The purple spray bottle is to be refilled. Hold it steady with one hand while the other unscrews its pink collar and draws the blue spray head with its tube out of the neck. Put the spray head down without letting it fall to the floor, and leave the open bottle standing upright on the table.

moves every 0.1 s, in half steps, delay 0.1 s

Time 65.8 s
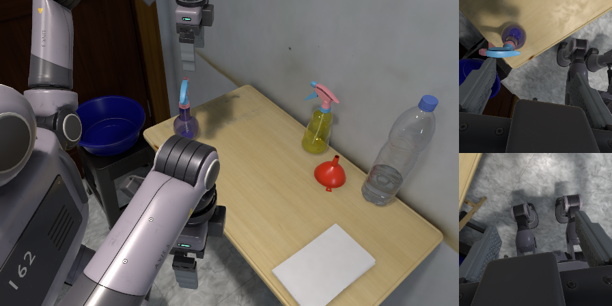C547 R488625317500600500487500401094e455583254 L482606431499600500486500401094e412568437

hold
L497504503497502497500
L493508509493504492495
L483516519483510483500
L475524530475516473496
L468532537471520466500e424590556
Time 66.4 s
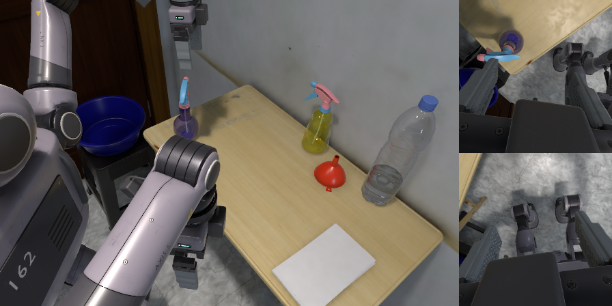C547 R488625317500600500487500401094e455583254 L479608434508599492481493402085e407572442

L467534539470522462500e415578534
L465532540469524460495e410572517
L461532546469524456500e412580510
L456536549470522451495e419592505
L455536552471520447500e428598500
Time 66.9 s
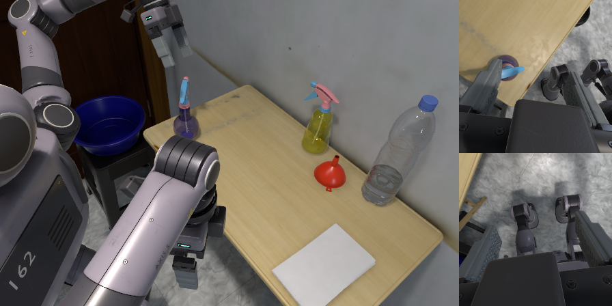C547 R488625317500600500487500401094e455583254 L470617445538583460456479413075e386594451

L455538552472520446496e441598495
L455542552472518446500
L456550549476514449497
L459564546480510454500e486614490
L465578540483508459500e502624489
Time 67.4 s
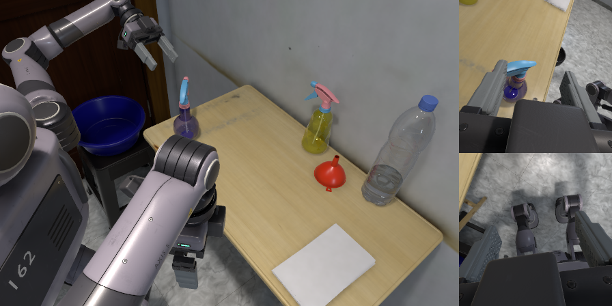C547 R488625317500600500487500401094e455583254 L458629458562545436434486426068e371620449

L473594533486508467500e509608484
L478602527490504472497
L480594522491502475500
L481580519493502481500
L486558515495502487500
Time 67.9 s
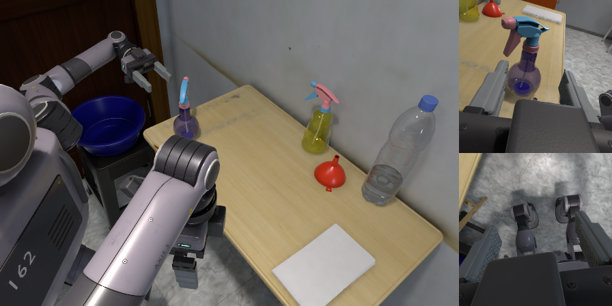C547 R488625317500600500487500401094e455583254 L452652466568517429428498430065e373645446

L493536509497502492500
L497516503499500496500
hold
hold
hold
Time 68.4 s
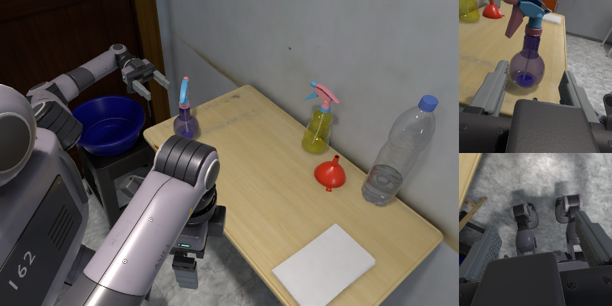C547 R488625317500600500487500401094e455583254 L450659468569512428428500431065e376650445

L507502495
L513504489
L525508481
L535510473
L547514464
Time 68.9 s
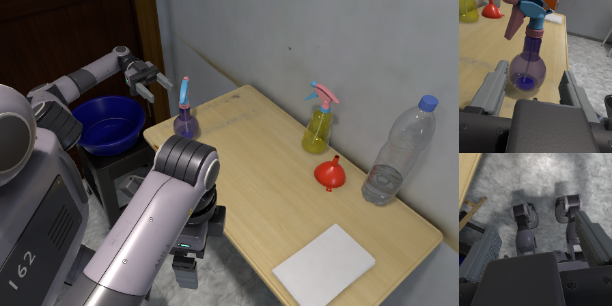C547 R488625317500600500487500401094e455583254 L454660465569512428428500431065e376651445

L551516459
L549514457
L545510459
L543506459
L539504461
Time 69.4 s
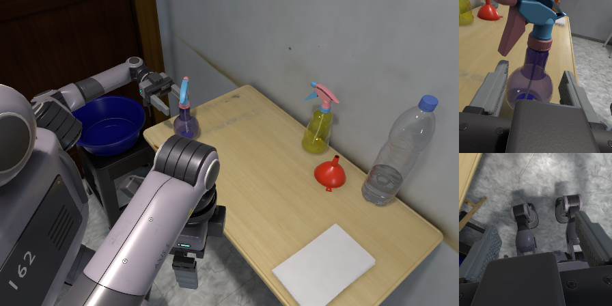C547 R488625317500600500487500401094e455583254 L466664454569512428428500431065e377656443

L534502465
L528500471
L521500480
L512500487
L506500494e499494504
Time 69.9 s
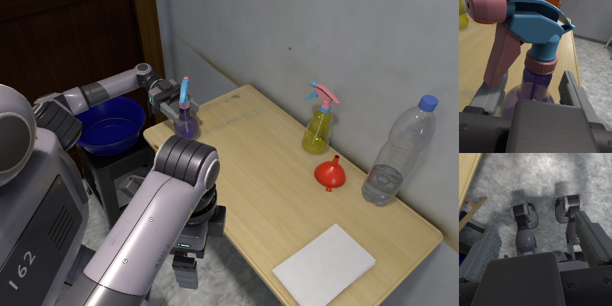C547 R488625317500600500487500401094e455583254 L474664446569512428428500431065e379658443

hold
hold
L500500500500500500460
L500500500500500500460
L500500500500500500460
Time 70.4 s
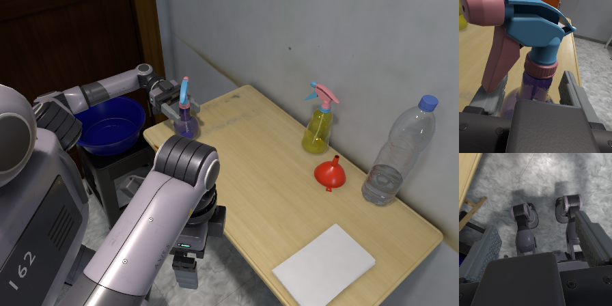C547 R488625317500600500487500401094e455583254 L474664446569512428428500431064e378657443

L500500500500500500460
L500500500500500500490
L500500500500500500490
L500500500500500500490
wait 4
R501500502 L500496500
R505500507501500497496 L499490498
R507500513504498494500 L503482490502504499500
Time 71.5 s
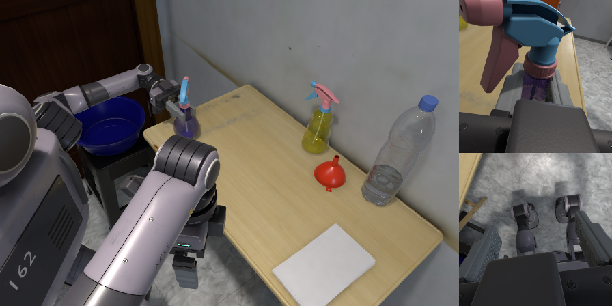C547 R488625317500600500487500401094e455583254 L474663446569512428428500431031e378657443

R509500518506498494493 L509480478504508501500
R512500523506498492500 L520480455506514500500
R514502527506496492500 L528484435508518499500
R514502529507496489496 L536490415510524499500
R514500527507498489493 L541496405513528500500
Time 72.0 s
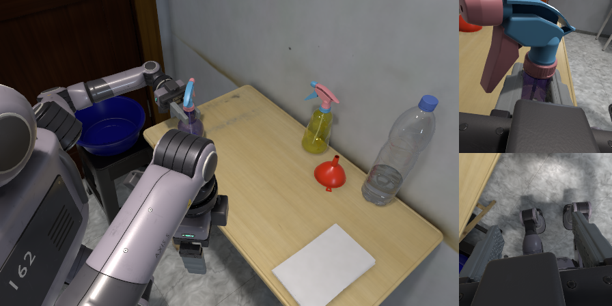C547 R491626323507600505489505401083e455583256 L479659435560516422421503439031e381655446

R514500529507498491500 L543498400515530499500
R514500529507496491496 L543500400516532497500
R514502529507496489500 L543500400515532495500
R514500527507496489496 L542500402513530495500
R511500526507498491500 L538498410511528496500
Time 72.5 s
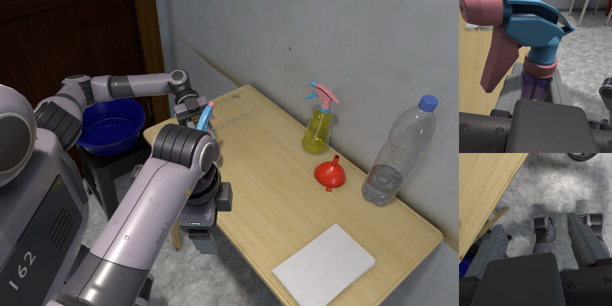C547 R495626330516598511493512401072e456584259 L490659409537526411407512465031e396649453

R512500521506498492500 L533498420511526496500
R509500518504498492497e498494507 L530498434509522497500e577418520
R507498514504498494500 L523500452508514497500e564416513
R506498511 L517502464506510498500e551432505
R505500509503500497500 L513500470503510497500
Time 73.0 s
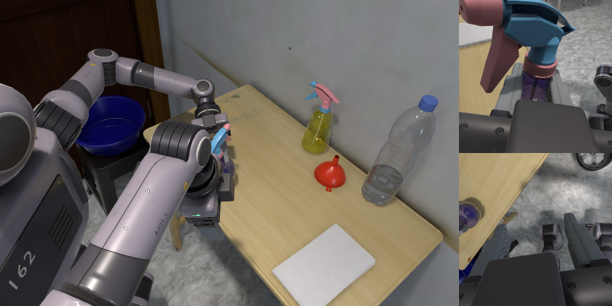C547 R497626335521596516496517402069e456584261 L498658391520533408402516485031e416632459

R503500509 L513500472503510497500
R503500508501498497500 L513500472504510499500
R505500509501498497496e501504504 L515500469504510499500e543470491
R506500511502498495500e499500503 L516500462506512498500e547486488
R507500513504498494500 L519502453505514496500e554490485
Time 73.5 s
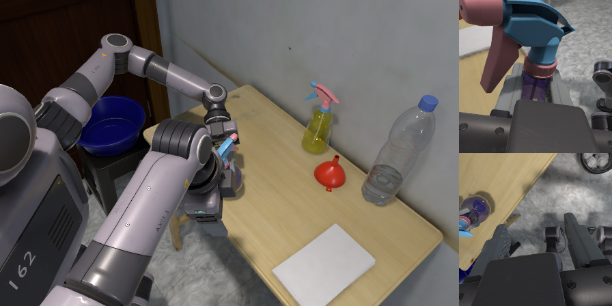C547 R498626338523596518497519402069e456584262 L501658384512535407402518494031e428620458

R507500513502498495500 L523500450505516496500e559492481
R507500513502500495496 L523498450505516496500e556494478
R509500518504498492500 L526500436507522495500e575496465
R512500523506498492497 L536498417510528492500e594498448
R514502527506496492500 L539498412509528490500e592510442
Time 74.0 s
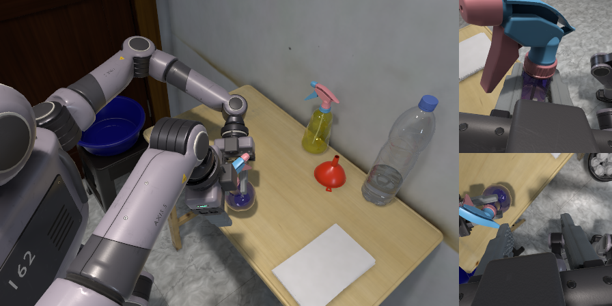C547 R500625341528594520499522402061e456584264 L507658371500539408403522510031e444619451

R514504527505492490500 L534498422508524493500e579518442
R516510526499482485500 L525500445504518494500e555514453
R516520522493470486500 L516500462503512497500e537508468
R515526518488460485500 L509500482501506497500e517506483
R515530514486456486500
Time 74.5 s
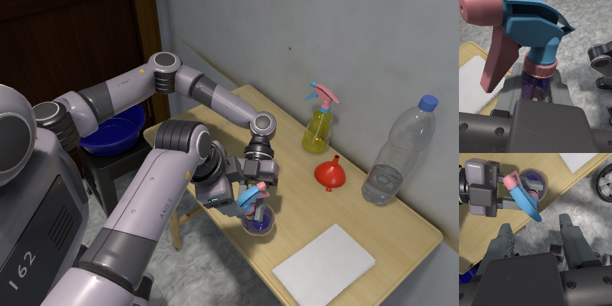C547 R504629348534590526518520404058e457586267 L515658353483546413409526531031e462621438

R512526509485462488500
R506518506488474491500 L500498500
R503508503494486496500
hold
hold
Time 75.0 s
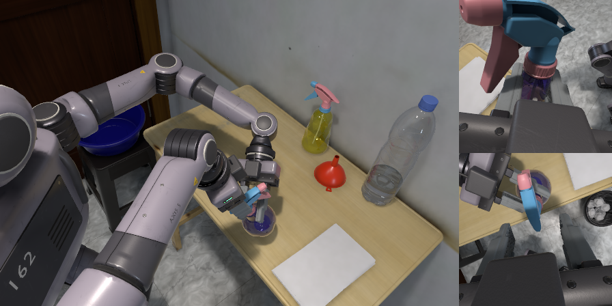C547 R507633350535590526543509410058e459591269 L515658353483546413409526531031e463622437

hold
R501506502500500500497
R504516505499498498495
R510528509
R514538514497496499496
R516546516
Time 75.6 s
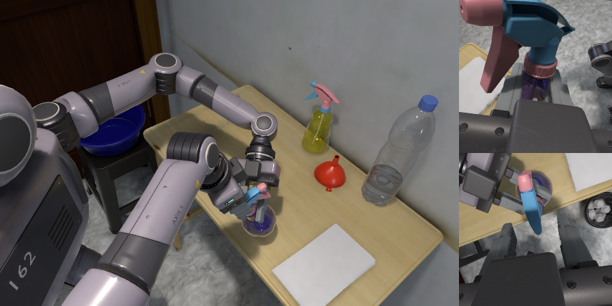C547 R507636351535590526544509411053e460592270 L515658353483546413409526531031e463622437

R517550517499496498500e507524519
R517546513e506520517
R515538512500498500496
R511526507
R506516504500502500500
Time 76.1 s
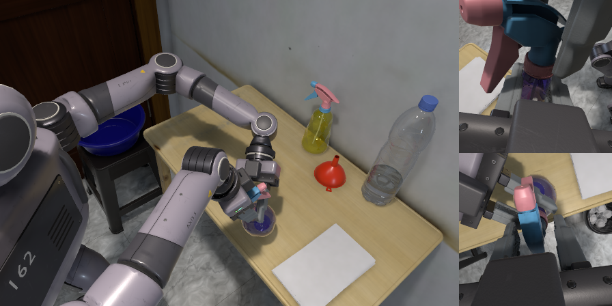C547 R512648355535590526546508412045e461599275 L515658353483546413409526531031e463621437

R503508501505514502500
R501502502512528509500
R500500500517544513500
R500500500521554516500
R500500500520550514500e498494501
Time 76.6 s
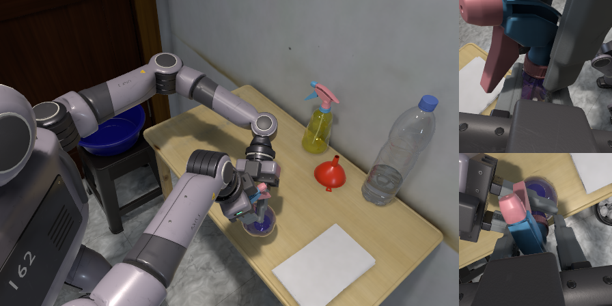C547 R513650356535590526528517406045e462600276 L515658353483546413409526531031e463621437

R500500500516536509460
R500498500508520506460
R500500500503508503460
R500500500500500500460
R500500500500498500490
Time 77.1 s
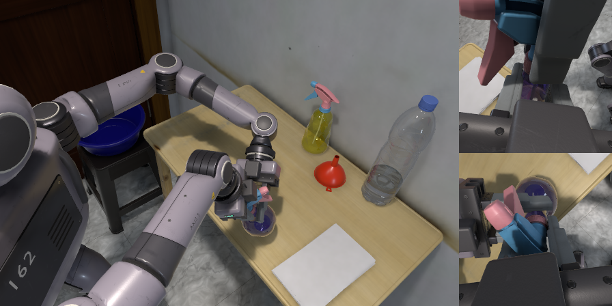C547 R513650356535590526499528404031e461600276 L515658353483546413409526531031e463621437

R500500500500500500490
R500500500500500500490
hold
hold
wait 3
R500500500497494499500
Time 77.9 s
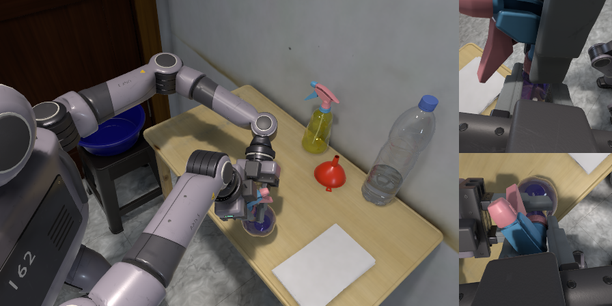C547 R513650356535590526500528404029e461600276 L515658353483546413409526531031e463621437

R500500500495490498500
R498500501492484496500 L498500501500502500500
R498500501491478493500
R500500500488470491500
R500500500486464490500 L500500500
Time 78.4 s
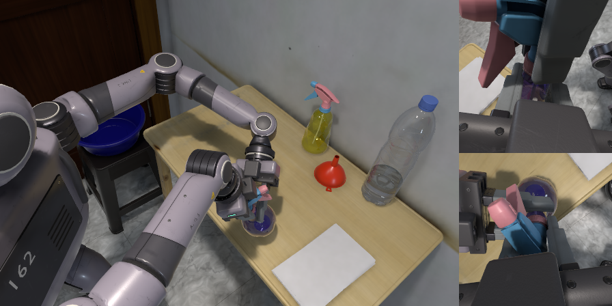C547 R513650356535590526512523404029e461600276 L515658353484545412409527531031e463622437

R500500500483456487500 L500500500503504501500
R499500498478444485500e499498498
R497500499471426478500
R498500501465412474500
R500500500461404473500
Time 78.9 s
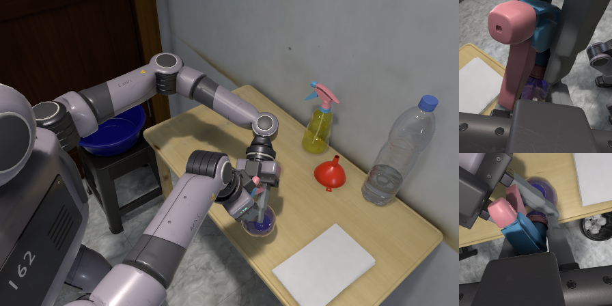C547 R512650355535590527561500420029e462600275 L514658353482546413409526533031e464621437

R500500500461404473500e499500503 L502500499500498500500
R498500501460402472500
R498500501460402472500
R498500501461402473500
R498500501461402473500e498498501
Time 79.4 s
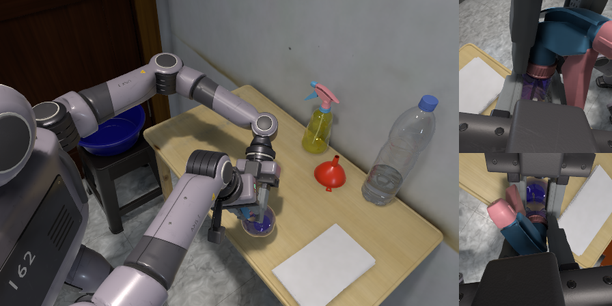C547 R513650355535590526593463500029e462601276 L515658353482546413409526532031e463621437

R496500501462402471500
R496500501462402471500
R496500501461404473500
R496500501461404473500e499498503
R496500501460402472500
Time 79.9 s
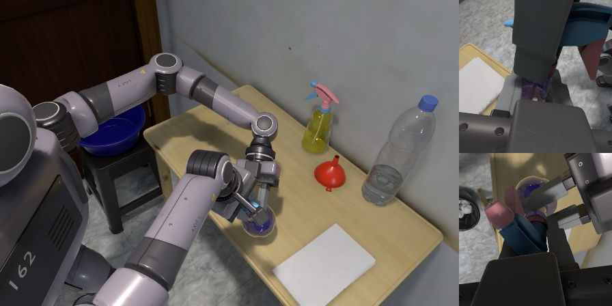C547 R513650355535590526545459580029e462602275 L514658353482546413409526533031e463621437

R496500499460402472500
R496500499461402473500
R497500499461402473500e500500500
R497500499460402472500
R497500499463406473500 L503498503
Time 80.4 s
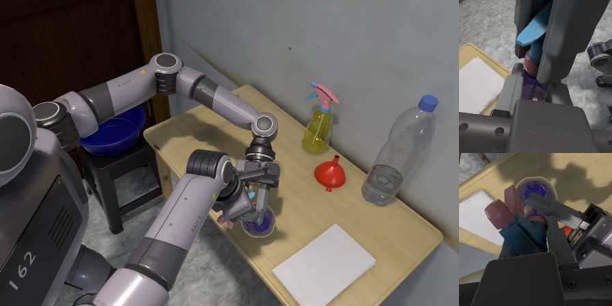C547 R513650355535590526456491589029e462603275 L514658352482546413409526532031e463621437

R497500499469422477500
R497500499475442483500
R497500499486468490500
R497502499495488498500
R497502499498498501500
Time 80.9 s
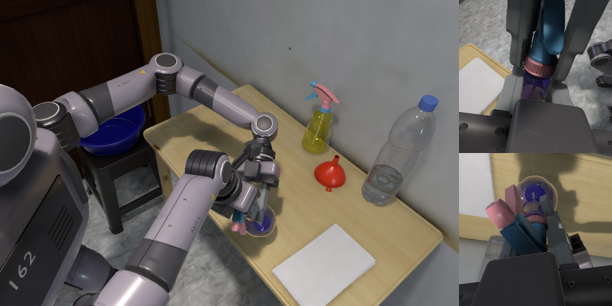C547 R512650355536589527418517554029e463603275 L514658352482546413409527533031e463621437

hold
R497500499498500501516
hold
hold
hold
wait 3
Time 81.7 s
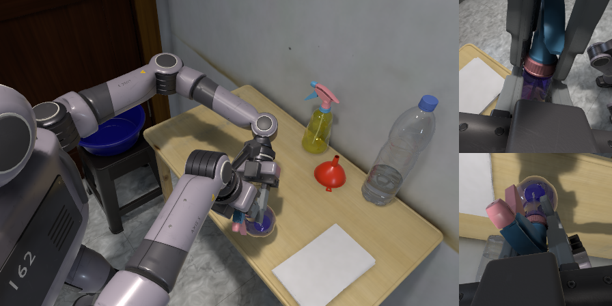C547 R512650355535590527417517553031e463603275 L514658352482546413409526532031e463621437

hold
R502500499501506502500
R502500499509524507500e499494503
R500500500517546513500
R500500500528570520500
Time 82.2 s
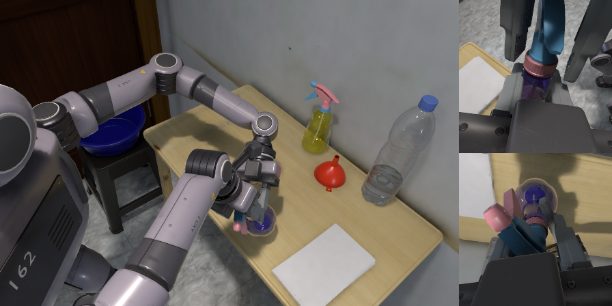C547 R512650355535590526419515556045e462603275 L515658353483546413409526532031e463621437

R500500500537590525500e500496500
R500500500540600530500
R500498500540604530500
R500500500540604530500e498496501
R500500500540602528500
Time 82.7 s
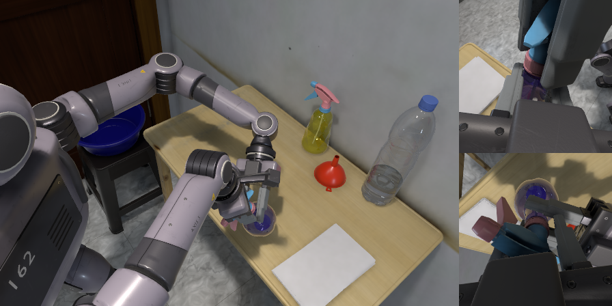C547 R512650355535590526487477596045e462602275 L515658353483546413409526532031e463621437

R500500500540602528500
R500502500540604530500e498498501
R500500500542604530500
R500498500542602530500
R500500500540602530500e498496501
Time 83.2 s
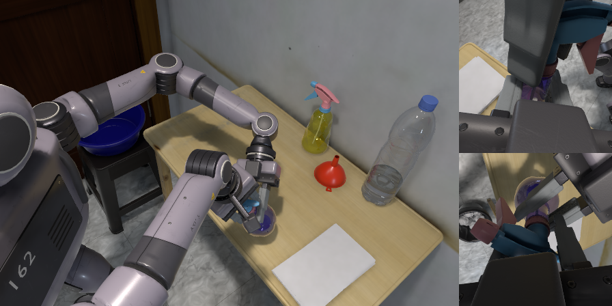C547 R512650355535590526573456552045e462601275 L515658353483546413409526532031e463621437

R500502500540604530500
R498500501540604530500
R500498500540602530500e498494501
R502500499540602530500
R500500500540602530500
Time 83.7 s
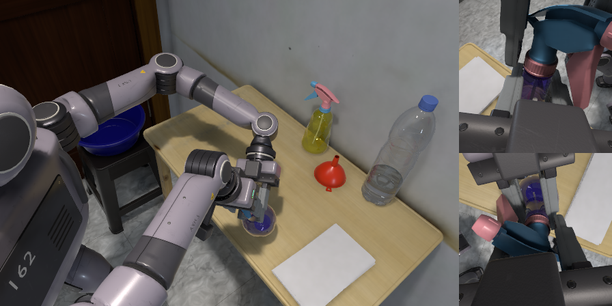C547 R512650355535590526588478457045e462601275 L515658353483546413409526532031e463621437

R498500501542604530500e498494501
R500500500540604530500
R500500500540602530500
R500500500540602530500e498494501
R500500500540602530500
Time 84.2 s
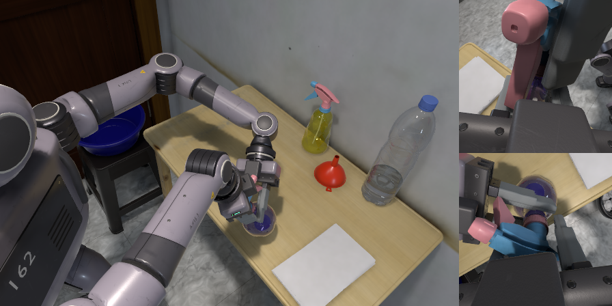C547 R512650355535590526517521404045e461600276 L515658353483546413409526532031e463621437

R500500500540602528500
R500500500540604528500e496492501
R500498500542604530500
R500498500542602530500
R499502498540600528500e496490501
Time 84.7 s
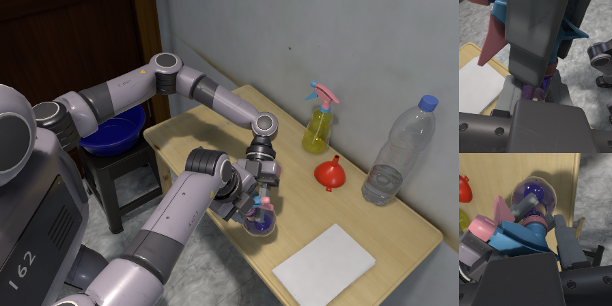C547 R512650355535590526436543436045e461598276 L515658353483546413409526532031e463621437

R500502500532584525500
R499498503526562519460
R500498500514534510460
R500500500505512502460
R500500500500502500500
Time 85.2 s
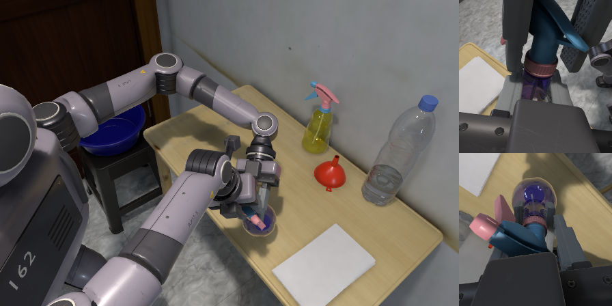C547 R512650355535590526406534509045e460597276 L515658353483546413409526532031e463621437

hold
R500500500500500500470
R500500500497496499500
R500500500492478494500
R498500501483454487500
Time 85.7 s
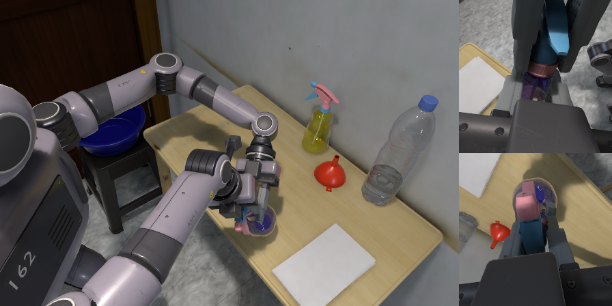C547 R512650355536590526407534510029e460597276 L515658353483546413409526532031e463621437

R498500501472428480500e502504499
R498500501463408475500
R498500501460398472500
R497500499460396472500e503504497
R497500499460396472500
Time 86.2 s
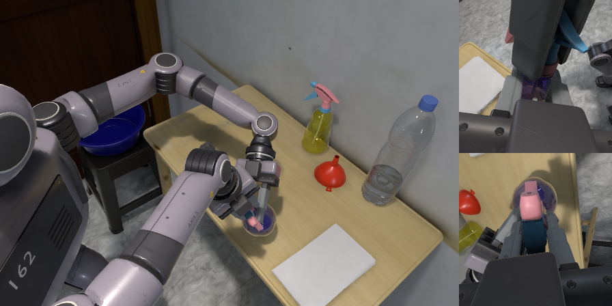C547 R512649355536590526430544444029e461598276 L515658353483546413409526532031e463621437

R498500501458396472500 L502498499497500499500
R498500501458398472500e502508499
R498500501458396472500
R497500499460396472500e501500497 L500500500
R497502499460396472500
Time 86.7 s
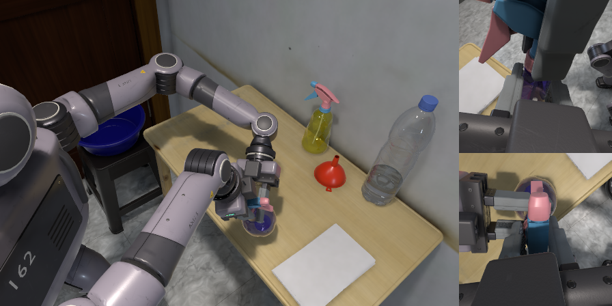C547 R512649355536590526517521404029e461599276 L515658353483546413409526532031e463621437

R498500501458396472500
R498500501458396472500
R498500501458398472500e500502500
R497500499458396472500
R497500499458396472500
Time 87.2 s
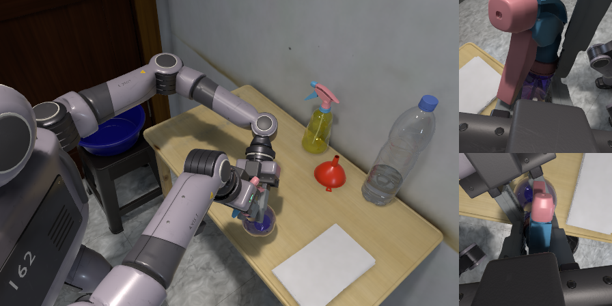C547 R512649355536589526588477458029e462600275 L515658353483546413409526531031e463622437

R497502499459396474500e502504499
R497500499459396474500
R497500499458396472500
R497500499458398472500
R497500499458398472500e501502502
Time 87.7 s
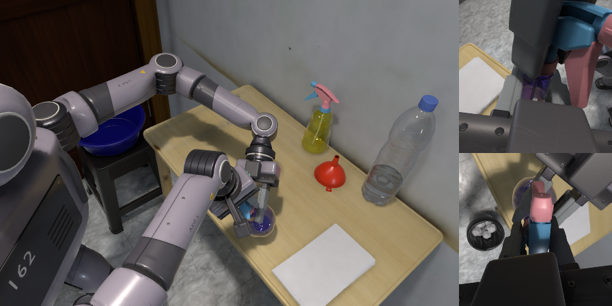C547 R512649355536589527572455553029e462601275 L515658353483545413409526531031e463622437

R497500499457396473500
R497500499457396473500
R497502499458398472500e501502502
R497502499458398472500
R497500499458396470500
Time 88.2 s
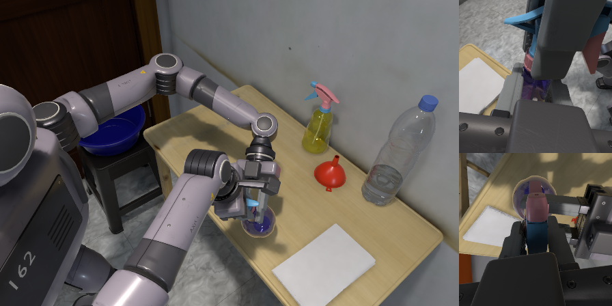C547 R512649355536590527486477596029e462602275 L514658352482545413409526532031e463622437

R497500499458400472500e499498503
R498500501464416477500
R498498501474438481500
R497494499486466490500
R494488496
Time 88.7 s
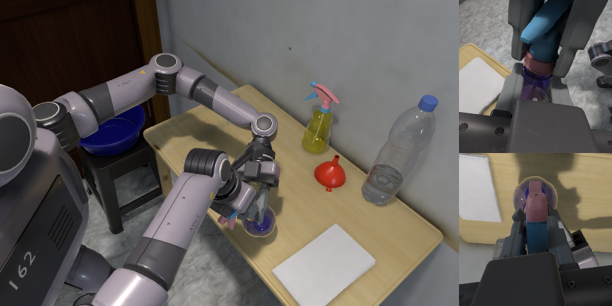C547 R512649355536590526420515558029e462602275 L515658353483546413409527532031e463622437

R495490498500498500500
hold
hold
R497490497
R493478492
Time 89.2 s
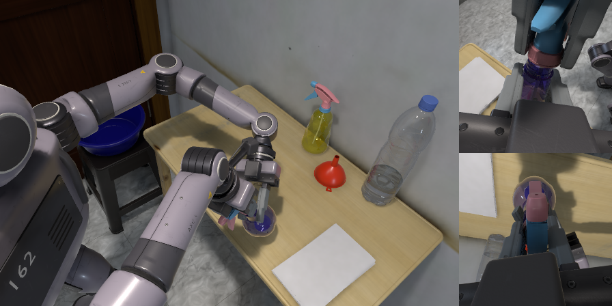C547 R511647355535590526417517553029e462602274 L515658353483546413409526532031e463622437

R485462488
R479446484e493468481
R474432481e488456479
R471422478e486454477
R469422477e484458480
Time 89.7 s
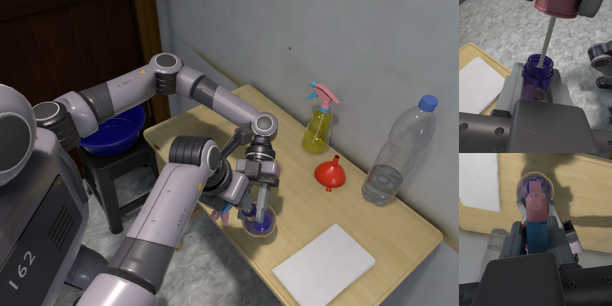C547 R507636351536590526417517553029e461595270 L515658353483546413409526532031e463622437

R471426478e483462481
R474436481
R481448488502498499500
R499474503506496492500
R519498517511492483500 L501500502
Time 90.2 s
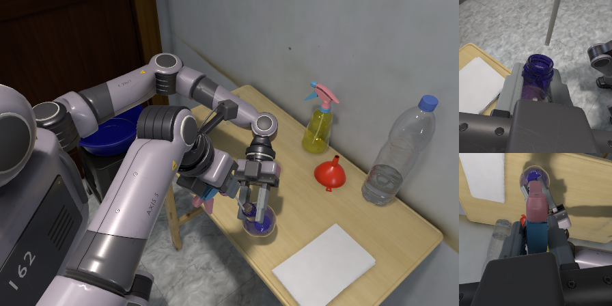C547 R500619346536589527417517553029e457586265 L515658353483546413409526532031e463622437

R539526537520488472500 L495500510500496500500
R553546549527486463500 L491500522499492503500
R558562556530484460500 L481500543495486504500
R558570556529484462500 L473502562494480506500
R550578552528484465500 L465502580492474507500
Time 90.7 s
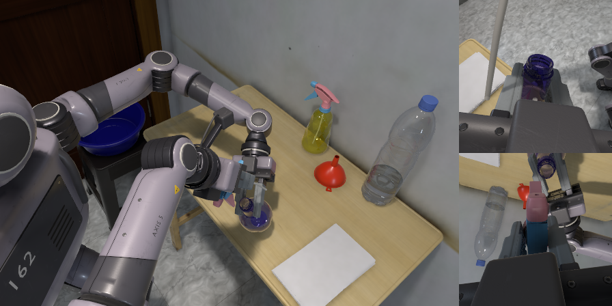C547 R510626356553571546418529549029e461594261 L513658357487544411407525526031e458622442

R545582548527486467500 L461502588490470508500
R541588543525486470500 L459502593488468508500
R538590542524488472500 L459502593488470508500
R536590540525488474500 L459502595488470508500
R535588539523488475500 L459502595490470508500
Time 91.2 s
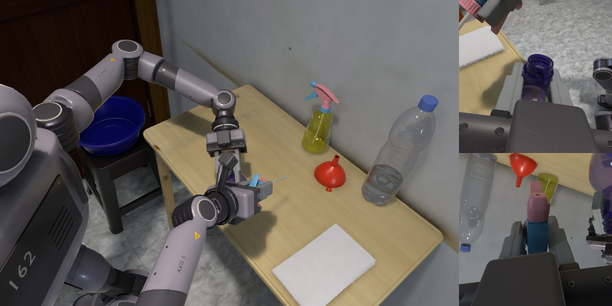C547 R522647368562542567422541547029e466616263 L503659380509536407402520498031e432623456

R531580534520490478500 L458502598489470506500
R524572526517494481500 L457504596487470507500
R514560516512496487500 L459502595485470505500e395534497
R507550508 L459502593487470505500e401536490
R503536503 L459502595487470505500e407530484
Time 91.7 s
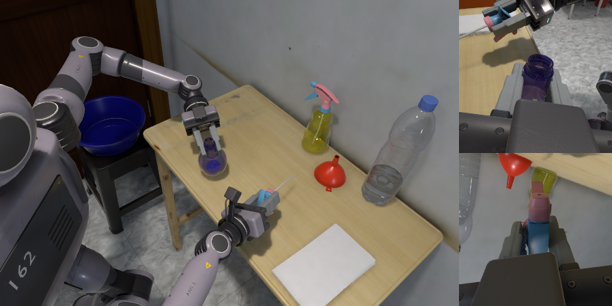C547 R529666376561519577426546548029e461647270 L492659405533527410406512469031e404625460

R500528500 L458502598488470502500e418538478
R500518500 L459502599488470502500e422552470
R500512500502500499500 L458502598486472503500e432566465
L461502592485472501500e446572460
L466504584487474500500e461568461
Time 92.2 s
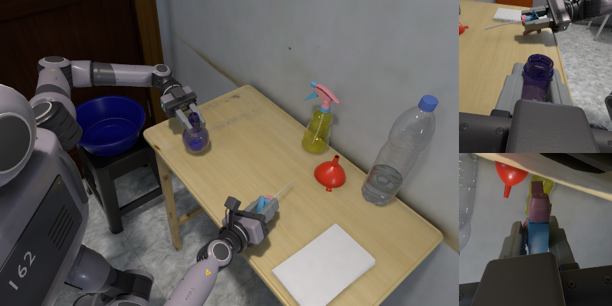C547 R529672376562518577426546549029e458653273 L481659430556518419418505444031e383637453

R500500500 L473510567492480501500e478544474
L481514547494486500500
L492514524
L497514510
L501510502
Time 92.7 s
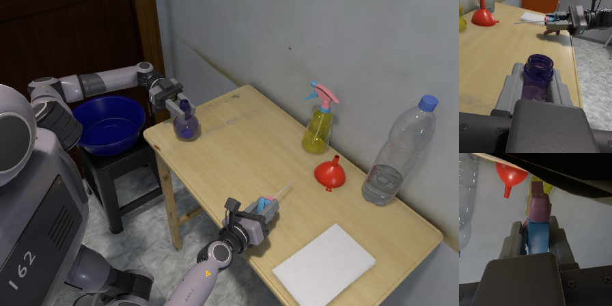C547 R529672376562517577426546549029e458654273 L474662446568512428428500431031e376648447

L500508500
hold
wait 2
R501502502500500500511 L500504500500500500533
R499504503500500500531
R497504503
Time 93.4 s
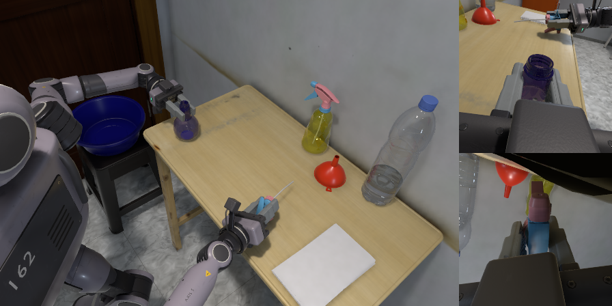C547 R529672376562517577426546549029e458654273 L474664446568512428428500431031e377648447

R495502504500500500540
R493500505500500500540
R490500508500500500540 L499498498
R485500512500500500525
R480500516
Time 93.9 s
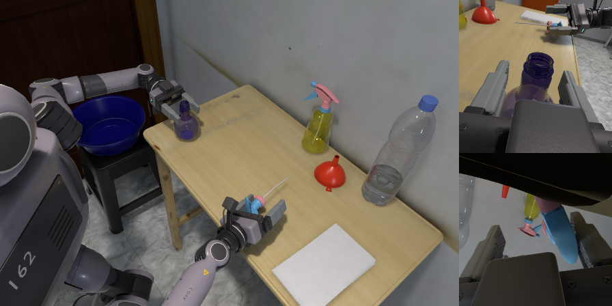C547 R528673377562517577426546549093e457655273 L474664446568512428428500431064e377648447

R479500518 L496500506
R477500519 L491500512
R478500516 L481498519
R482498515 L473496526
R487490511 L466496535
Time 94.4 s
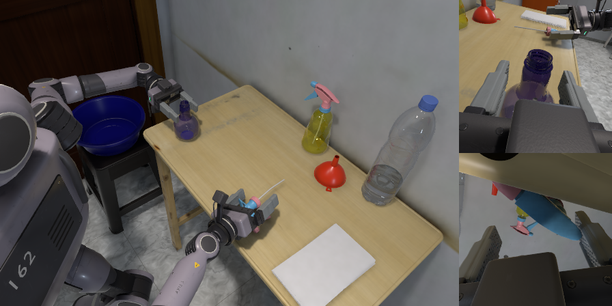C547 R522673382562517577426546549094e456657275 L472664448568512428428500431064e376648447

R490482508498500501500 L463494539
R494476502 L462486541e497504497
R497472499495500504500 L460480542e499508496
R495460493492500507500 L463476539
R492446488487500511500 L467476533
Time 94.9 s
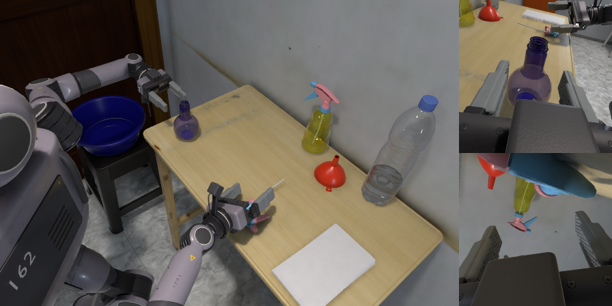C547 R520668383561519577425546548094e458653275 L462661458569512428428500431064e375648446

R484448480482500515500e534398475 L478478523
R477458472475500519500e527388475 L486486515
R469474460471500525500e519384476 L494494508
R464486451466500529500e509388478 L499498503e503502501
R460492446462500530500 Le499500498
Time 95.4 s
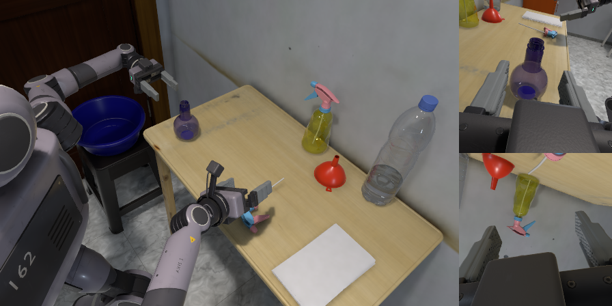C547 R515657377557541571419543540094e466627268 L457657464568512428428500431064e375646447

R455496446462500530500
R455494446464500530500
R459494451467500527500 L500500500
R468494463476500521500
R479498476484500514500
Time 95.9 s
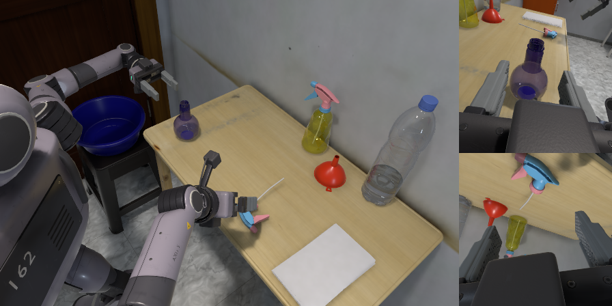C547 R504656363542574552409532528094e465607264 L457656464568512428428500431064e375646447

R490498489492500507500
R497498497497500503500
R500500500
hold
hold
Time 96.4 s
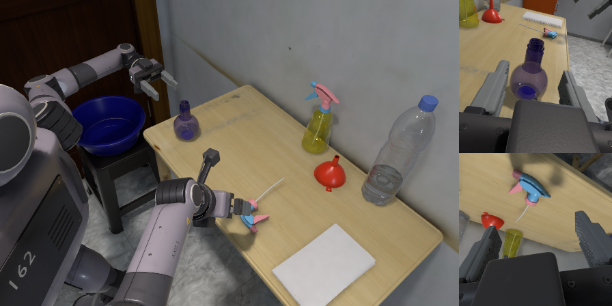C547 R501655359537581546407528526094e464605264 L457656464568512428428500431064e375646447

hold
hold
hold
hold
hold
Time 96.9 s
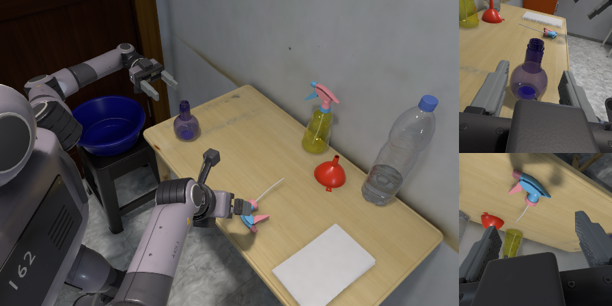C547 R501655360537581546407528526094e464605264 L457656464568512428428500431064e375646447

hold
hold
hold
hold
hold
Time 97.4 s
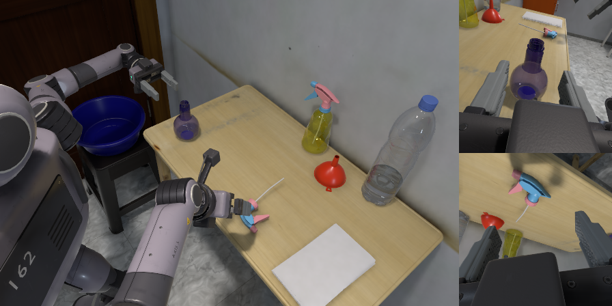C547 R501655360537581546407528526094e464605264 L457656464568512428428500431064e375646447

done
